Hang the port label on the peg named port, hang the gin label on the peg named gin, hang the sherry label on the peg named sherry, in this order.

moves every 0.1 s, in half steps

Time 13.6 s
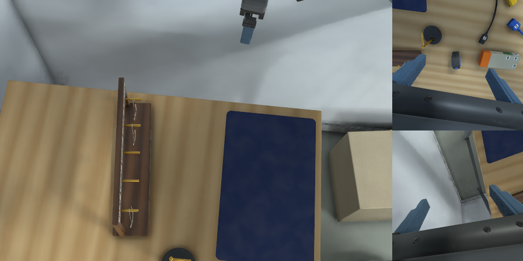C571 R538737398500600500478500402110e655730405 L497733250500600500478500402110e526692128

R502496497500500500460 L502498497
R494498488501498506460e493498500
R482502473501496516460e501488508
R468508455504494522460e504480512
R455514439503494524476e491486506
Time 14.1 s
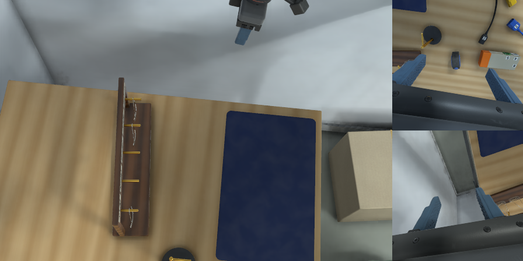C571 R532739392489599502481500402055e657727407 L497732250500600500478500402110e526692128

R447518430503494524500e475512487
R443522425503494524500
R440524423501494526500
R440524426501494526500
R439526427503492524500
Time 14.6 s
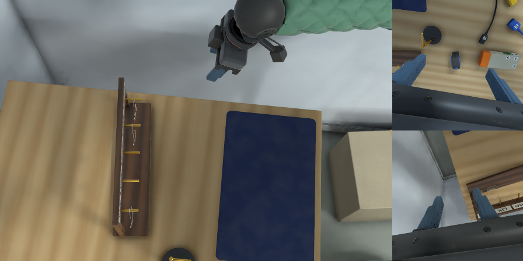C571 R516746373468595502487498401054e651734402 L497733250500600500478500402110e526692128

R439526430503494524500
R438532429503494524500
R439536434503494524500
R438540439503494524500
R437546443501494526500
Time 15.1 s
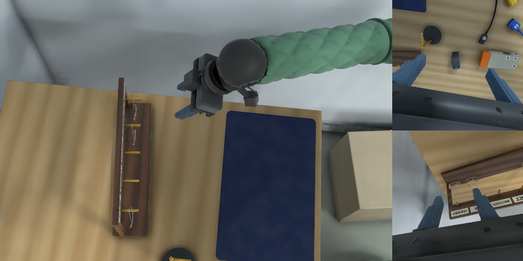C571 R499756356448585502493498400054e644745391 L497733250500600500478500402110e526692128

R440552453501494526500
R445556463504492525500
R456548476504494525500
R468538487503494524500
R485522494502496518500
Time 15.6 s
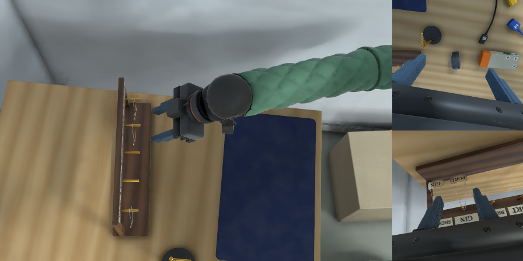C571 R486769349431573500500500400054e643755382 L497733250500600500478500402110e526692128

R496508499
hold
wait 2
R501496498
hold
R502492497
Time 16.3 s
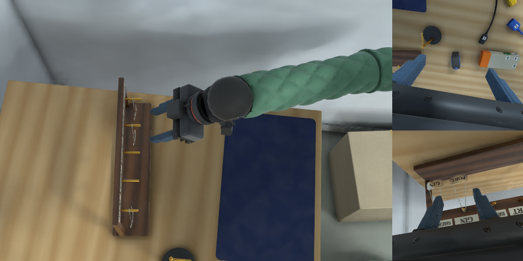C571 R486770349429571500500500400054e645756381 L497733250500600500478500402110e526692128

hold
hold
R500500497
R486518495
R473538493
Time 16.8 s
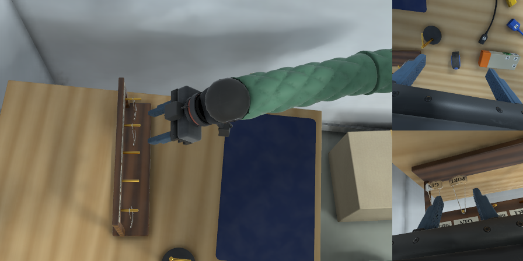C571 R484772348430571500500500400054e644756380 L497733250500600500478500402110e526692128

R467550491
R466548493
R465542495
R466534496
R477522498
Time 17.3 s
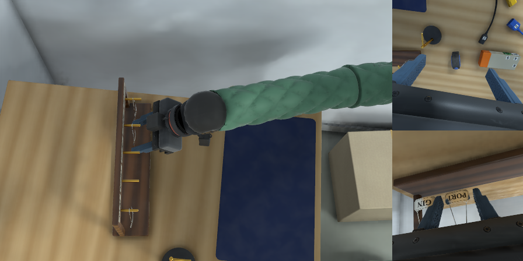C571 R474785347430571500500500400054e637760373 L497733250500600500478500402110e526692128

R488510499
R496502502
R500498500
hold
R501496498502500501486
hold
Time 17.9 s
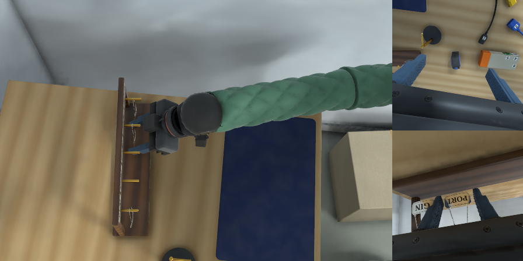C571 R473786347429571500500500400054e636760372 L497733250500600500478500402110e526692128

R501496498500500500500
hold
hold
R502496497500500500495
hold
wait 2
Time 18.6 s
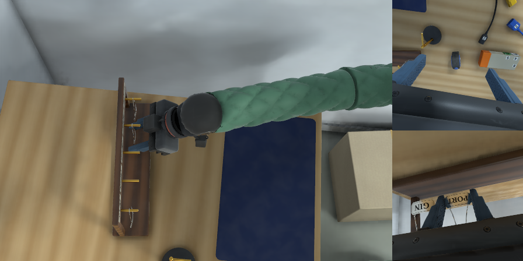C571 R473786347429571500500500400044e636760372 L497733250500600500478500402110e526692128

R512488501
R523476502
R533458502
R537440499
R528422498
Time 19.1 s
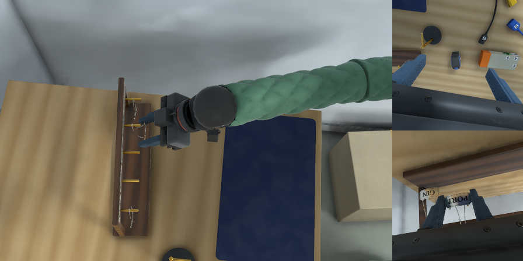C571 R480776348429571500500500400044e640759376 L497733250500600500478500402110e526692128

R517410497
R506402495
R500406490
R491416471
R483430448
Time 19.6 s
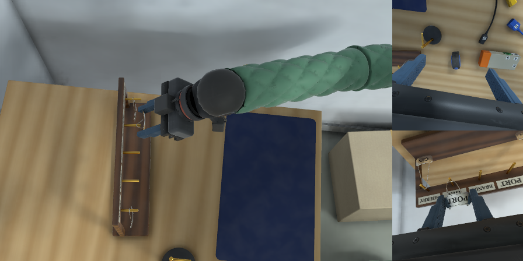C571 R480753344429571500500500400044e635753380 L497733250500600500478500402110e526692128

R480458424 L502496497
R482482411
R485494411e451514455
R487496417
R490498439
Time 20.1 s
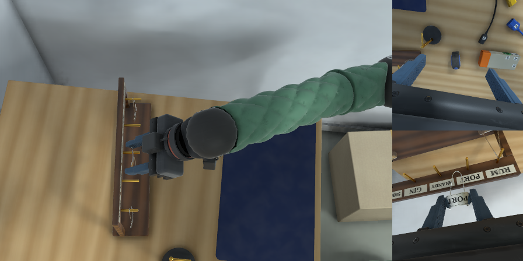C571 R475749322429571500500500400044e623756370 L497733250500600500478500402110e526692128

R489502453
R494506471
R497504483
R500500493
hold
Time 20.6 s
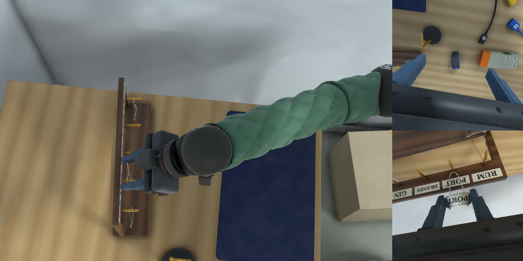C571 R473751317429571500500500400044e619757365 L497733249500600500478500402110e526692128

hold
hold
R501498498
hold
R503498500
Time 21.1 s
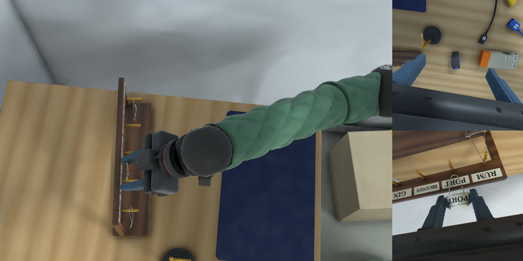C571 R473751316429571500500500400044e619757365 L497733250500600500478500402110e526692128

R503498500
hold
hold
hold
hold
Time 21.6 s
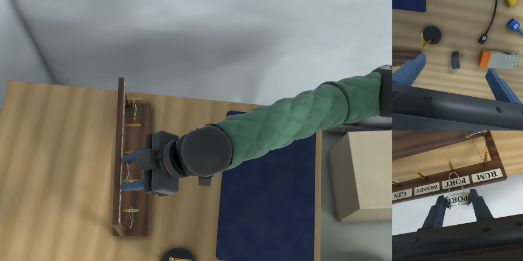C571 R473751317429571500500500400044e619757365 L497733250500600500478500402110e526692128

hold
hold
hold
hold
hold
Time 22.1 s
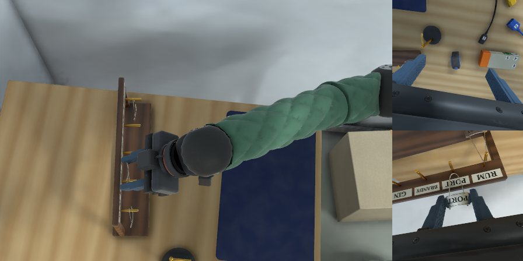C571 R473751317429571500500500400044e619757365 L497733250500600500478500402110e526692128

hold
R507522500
R517548500
R534556500
R546554501
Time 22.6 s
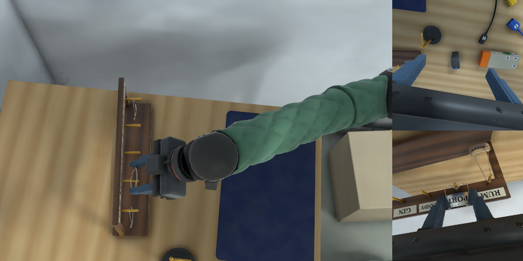C571 R478761317429571500500500400044e625761365 L497733250500600500478500402110e526692128

R534560500
R514572500
R490574500
R477572498
R472558498
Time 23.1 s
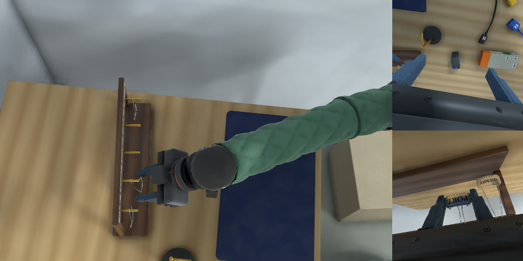C571 R477780317430571500500500400044e632766362 L497733250500600500478500402110e526692128

R474540499
R481522499
R490510500
R497502500 L503496500
hold
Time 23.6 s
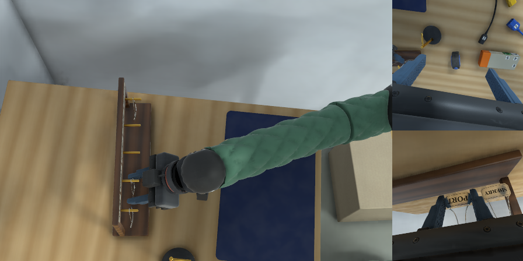C571 R473786317429571500500500400044e630767360 L497732250500600500478500402110e526692128

hold
hold
hold
R501496498
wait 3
R502496501500500500510
R502496501500500500508
hold
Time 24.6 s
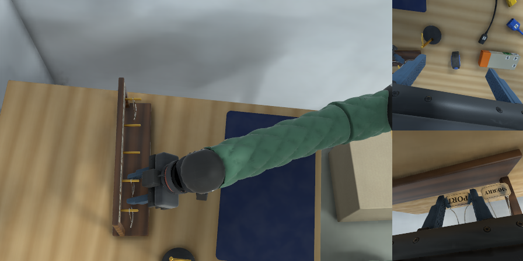C571 R473785317430571500500500400047e629767360 L497733250500600500478500402110e526692128

hold
R508490499
R520478499
R535466503500500500503
R546454508e519490528
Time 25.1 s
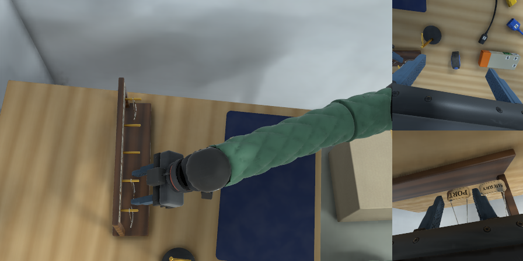C571 R477782317429571500500500400052e632766362 L496733250500600500478500402110e526692128

R546454532e524482542
R537462565
R523474588
R514484598
R507494598
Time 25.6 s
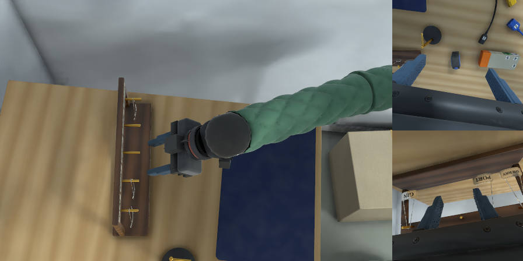C571 R485773334429571500500500400055e641760375 L497732250500600500478500402110e526692128

R503496600
R502496594
R502496587
R503496576
R502496556
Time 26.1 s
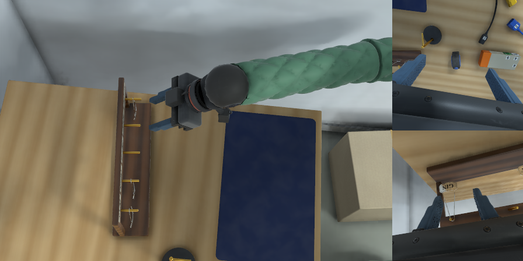C571 R485774359430571500500500400055e647752386 L497732250500600500478500402110e526692128

R502496531
R501498513
hold
hold
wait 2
R502496497
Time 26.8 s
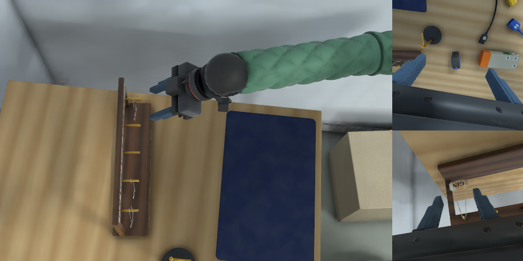C571 R485774364430571500500500400055e648751387 L497733250500600500478500402110e526692128

hold
R501496496
hold
R502496497
hold
R498500499
R478524497500502500500
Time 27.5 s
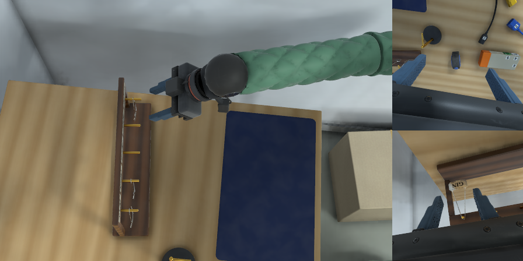C571 R485774363430571500500500400055e647751387 L497732250500600500478500402110e526692128

R456546493
R450548494502502501500
R460536498
R477524498
R488510499
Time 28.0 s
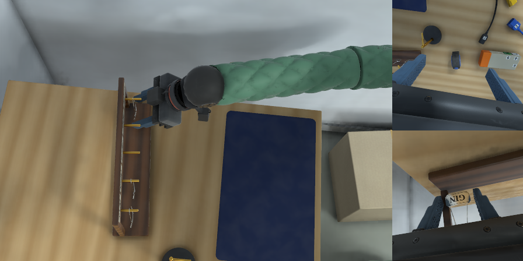C571 R474785363429571501499500400055e639755380 L496733250500600500478500402110e526692128

R496500499
hold
hold
R501498498500500500485
hold
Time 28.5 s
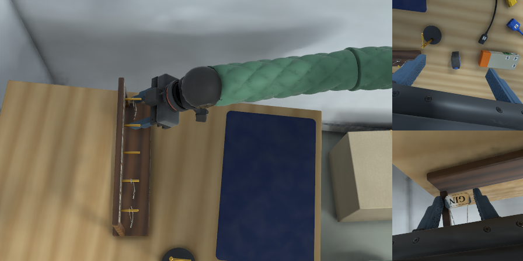C571 R473786363429571501499500400055e638755379 L497732250500600500478500402110e526692128

hold
R502494497
hold
R501496498500500500495
hold
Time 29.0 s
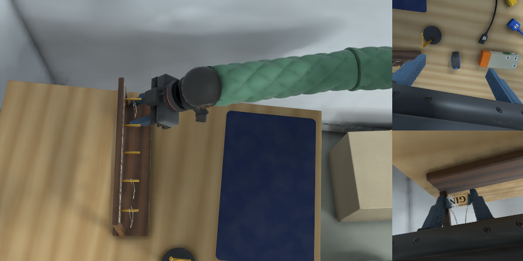C571 R473786363429571501499500400044e638755379 L497732250500600500478500402110e526692128

hold
hold
hold
R514486498
R524476497
R531460498
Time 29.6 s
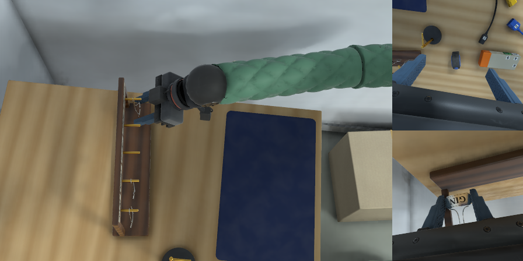C571 R477783363429571501499500400044e640755381 L497733250500600500478500402110e526692128

R535444495e509484521
R531428498e503478524
R521416498e493476520
R510410497e480476515
R502410494e470476511
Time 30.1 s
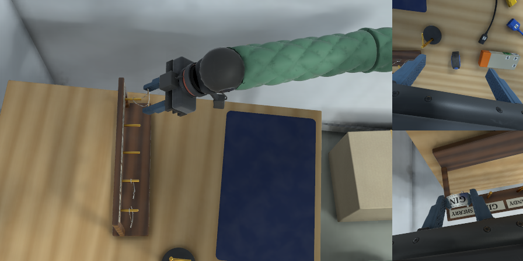C571 R482763363429571501498500400044e643749387 L497732250500600500478500402110e526692128

R494410481e459480503
R487420466
R475448453
R465474446
R472494450
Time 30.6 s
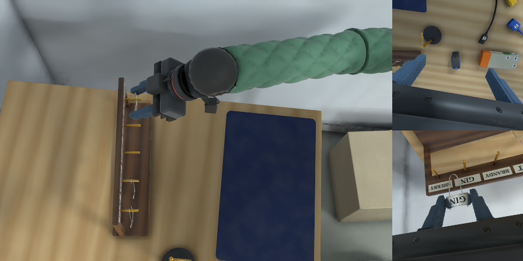C571 R476749352429571501499500400044e632746385 L497733250500600500478500402110e526692128

R482500460
R492504473
R498502482
R501500491
hold
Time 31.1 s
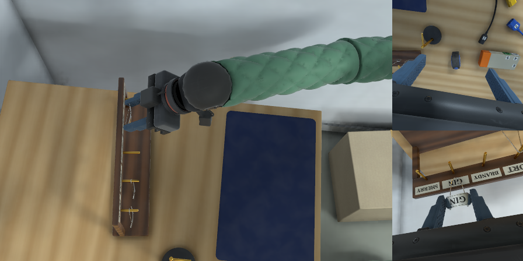C571 R474751347429571501499500400044e629748382 L497732250500600500478500402110e526692128

hold
R501496498
hold
hold
hold
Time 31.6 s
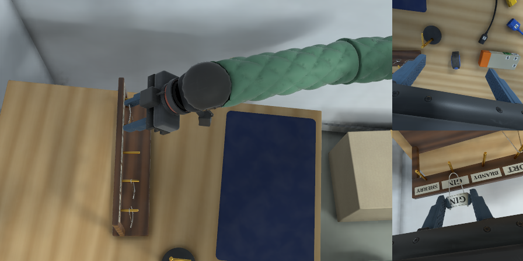C571 R473751347429571501499500400044e628748382 L497733250500600500478500402110e526692128

hold
hold
hold
hold
hold
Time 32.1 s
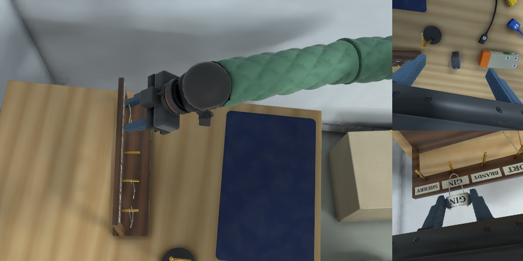C571 R474751347429571501499500400044e628748382 L497733250500600500478500402110e526692128

hold
hold
hold
hold
hold
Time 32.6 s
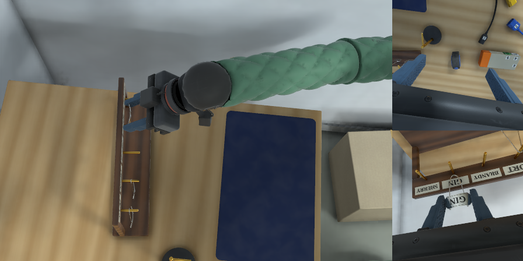C571 R474751347429571501499500400044e628748382 L497733250500600500478500402110e526692128

hold
hold
R507524500
R513550502
R532558500
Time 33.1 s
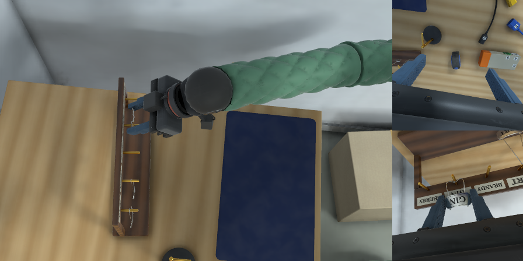C571 R475758348429571501499500400044e631750381 L497733250500600500478500402110e526692128

R544554500
R536562498
R514570498
R491574496
R475570497
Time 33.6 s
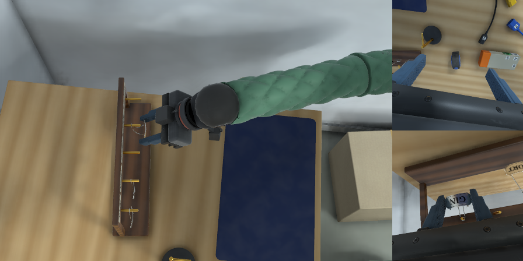C571 R479777348429571501499500400044e640756379 L497732250500600500478500402110e526692128

R471558496
R474538499
R481522499
R488510499
hold
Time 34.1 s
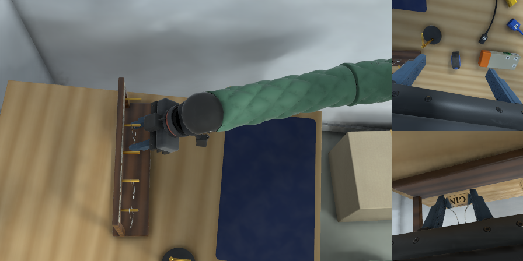C571 R473786348429571501499500400044e636758374 L497732250500600500478500402110e526692128

hold
R501496498
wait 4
R501496498500500500510
R501496498500500500508
hold
hold
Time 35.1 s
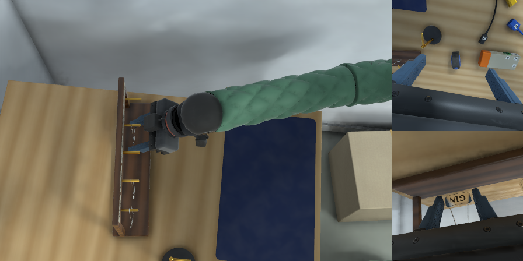C571 R473786348429571501499500400052e635758374 L497733250500600500478500402110e526692128

R504494498
R514484498
R527472497500500500503
R540460492e514492518
R548452480e517492517
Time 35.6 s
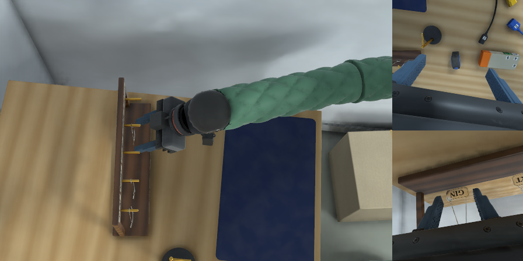C571 R478781347429571501499500400055e639757377 L497733250500600500478500402110e526692128

R543456450e508504499
R530470420
R518482402
R509490401
R505496400500498500500
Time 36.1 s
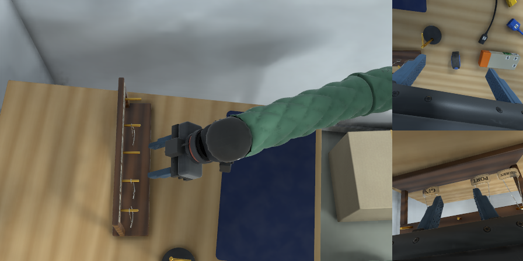C571 R485774328429571501498500400055e639762372 L497733250500600500478500402110e526692128

R501498398
R502496404
R501496415
R501498432
R502498452
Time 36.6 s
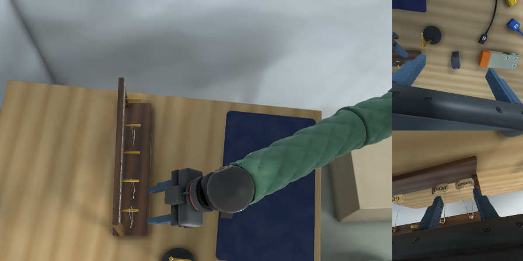C571 R485774304429571500499500400055e633768359 L497732250500600500478500402110e526692128

R502498477
hold
hold
hold
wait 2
R503496502
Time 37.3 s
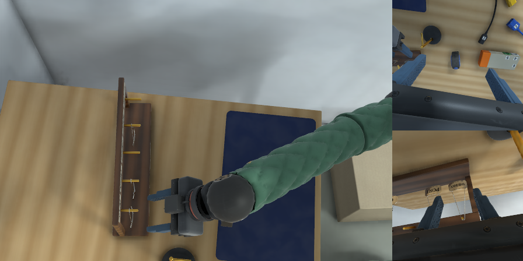C571 R485774301429571500500500400055e632769357 L497733249500600500478500402110e526692128

R502496504
hold
hold
hold
R475524497e475496490
R450548494
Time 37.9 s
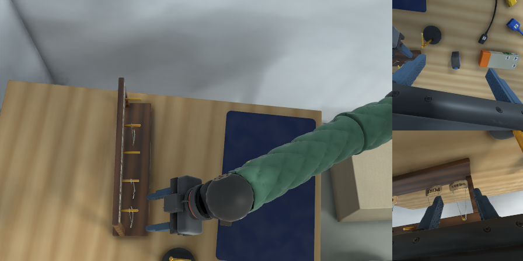C571 R483776301429571500500500400055e631769357 L497732250500600500478500402110e526692128

R448550497
R461538499
R476524500
R487512501
hold
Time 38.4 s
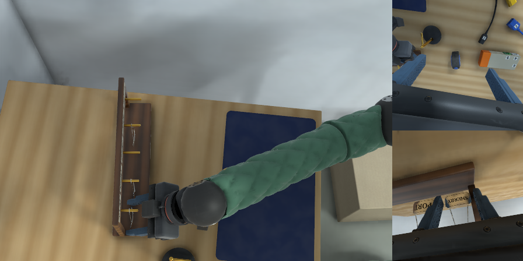C571 R473786301429571500500500400055e625769352 L496733250500600500478500402110e526692128

hold
R503498500500500500485
hold
hold
hold
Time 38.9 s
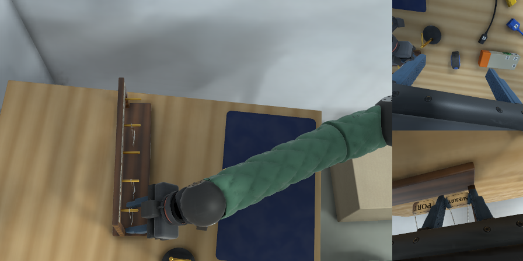C571 R473786301429571500500500400044e625769352 L496733250500600500478500402110e526692128

hold
hold
R512486501500500500495
R523474502
R532456500
R536442501
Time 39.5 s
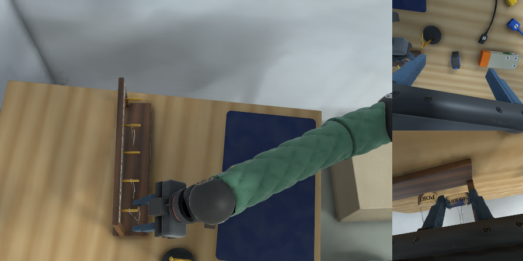C571 R478779301429571500500500400044e627769354 L497733250500600500478500402110e526692128

R529424501
R519410501
R509400501
R500404507e458470514
R490416525
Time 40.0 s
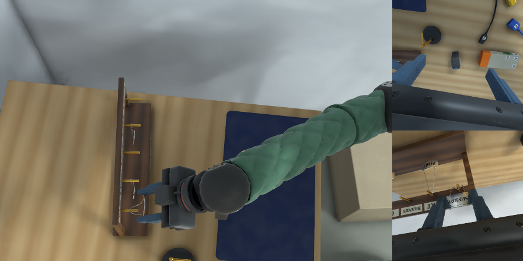C571 R481756303429571500500500400044e623764359 L496733250500600500478500402110e526692128

R484432550
R485458573
R489482588
R495494597
R498496596
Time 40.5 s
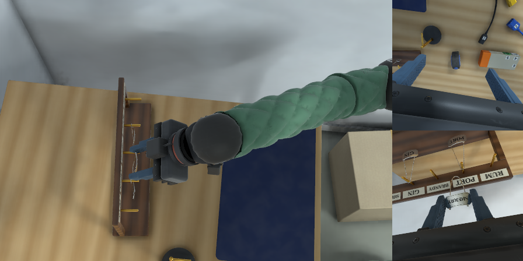C571 R477749324430571500500500400044e623757369 L497733250500600500478500402110e526692128

R496494595
R496496595
R496496595
R496496593
R496496585
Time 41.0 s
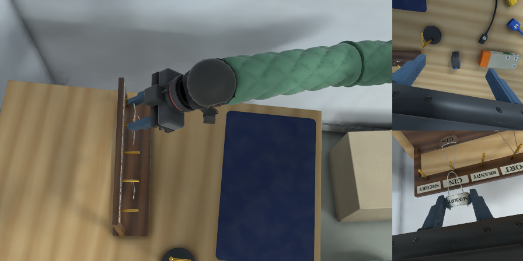C571 R475749350430571500500500400044e630751380 L497733250500600500478500402110e526692128

R496498575
R493500559502500501500
R492502543
R493502524
R495500514
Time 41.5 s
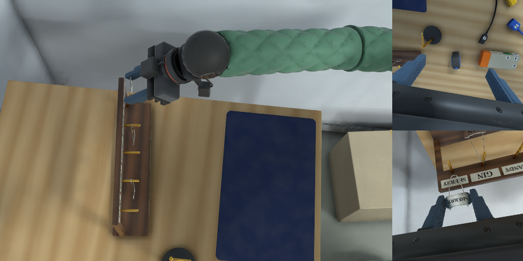C571 R473750363429571500500500400044e632747384 L497733250500600500478500402110e526692128

R498498506
hold
hold
hold
hold
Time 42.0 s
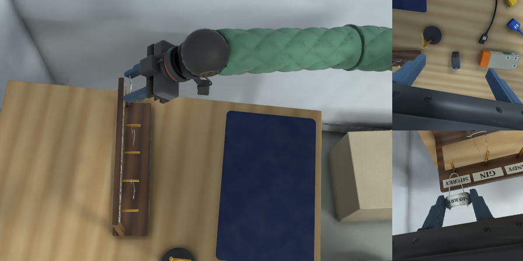C571 R473750364429571500500500400044e632747385 L497732250500600500478500402110e526692128

R502496497
R502496494
hold
hold
R502496497
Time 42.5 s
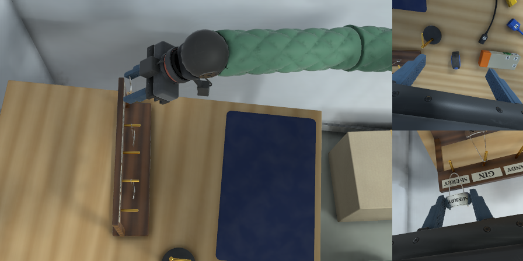C571 R473750363429571500500500400044e632747384 L497732250500600500478500402110e526692128

hold
hold
hold
hold
hold
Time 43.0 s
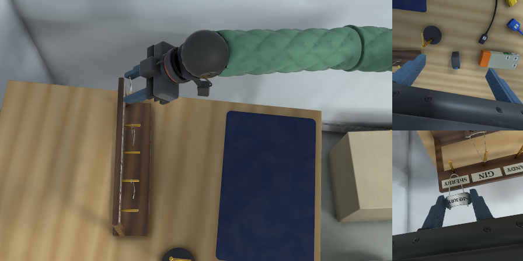C571 R473751363429571500500500400044e632747384 L497732250500600500478500402110e526692128

hold
hold
R507522497
R516550499
R534562500e533518499
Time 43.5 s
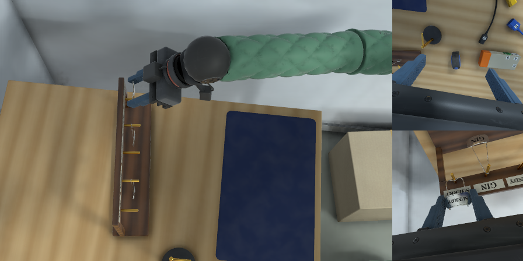C571 R475758363429571500500500400044e634749384 L497733250500600500478500402110e526692128

R547556499
R536560498
R514570498
R490574497
R476572495
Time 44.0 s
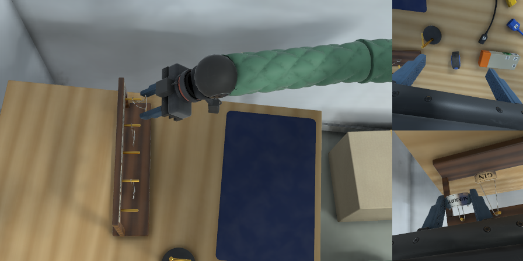C571 R479777363429571500500500400044e643754383 L497732250500600500478500402110e526692128

R471556496
R472538498
R482520497
R491512499
R496502499
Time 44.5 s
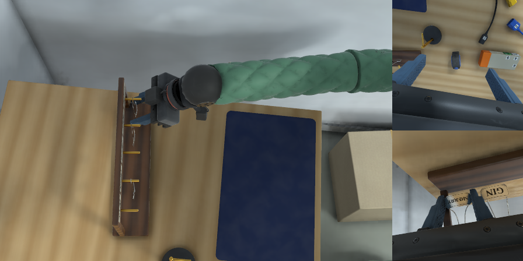C571 R473786363429571500500500400044e638757378 L497732250500600500478500402110e526692128

hold
hold
hold
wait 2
R502494497500500500510
R502496497500500500508
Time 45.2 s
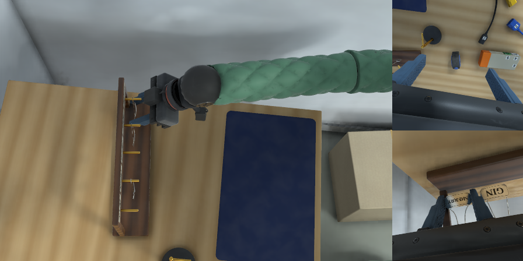C571 R473786363429571500500500400045e638757378 L497733250500600500478500402110e526692128

R501496498
hold
R508488499
R521478498
R536464498
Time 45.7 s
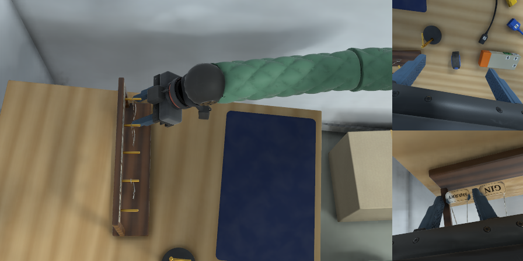C571 R476783363429571500500500400052e639756379 L497733250500600500478500402110e526692128

R548452498
R557442499500500500518
R558438497
R560438498500500500540
R560438498500500500540
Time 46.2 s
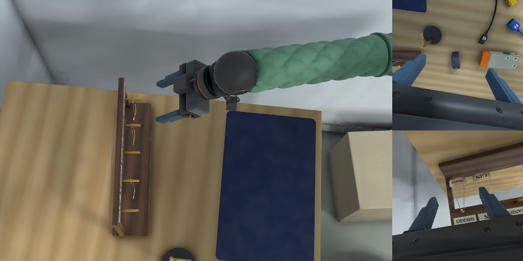C571 R491768363429570501500500400086e651752387 L497732250500600500478500402110e526692128

R556442498500500500535
R550448499
R540458499
R527470497
R514482498
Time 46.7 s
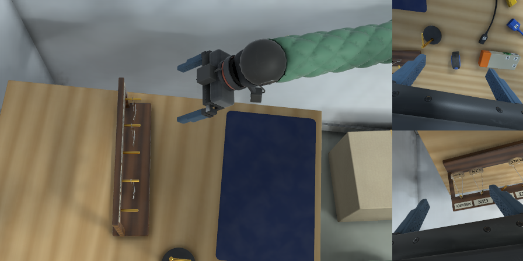C571 R501757363429571501500500400110e659748393 L497732250500600500478500402110e526692128

hold
hold
hold
R502496497
hold
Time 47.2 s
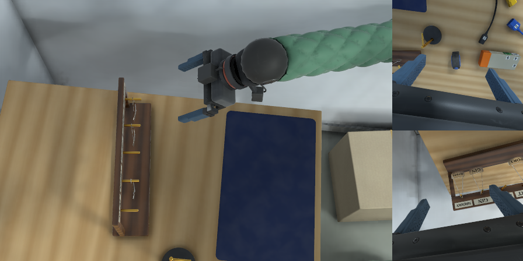C571 R501757363429571500500500400110e660747393 L497733250500600500478500402110e526692128

hold
hold
hold
hold
hold
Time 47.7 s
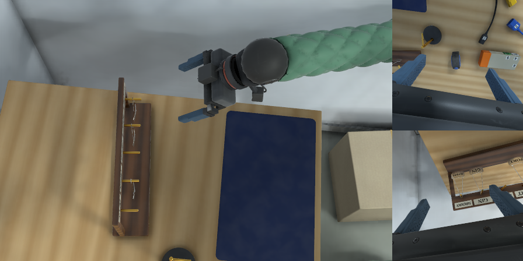C571 R501757363429571500500500400110e660747393 L497732250500600500478500402110e526692128

done
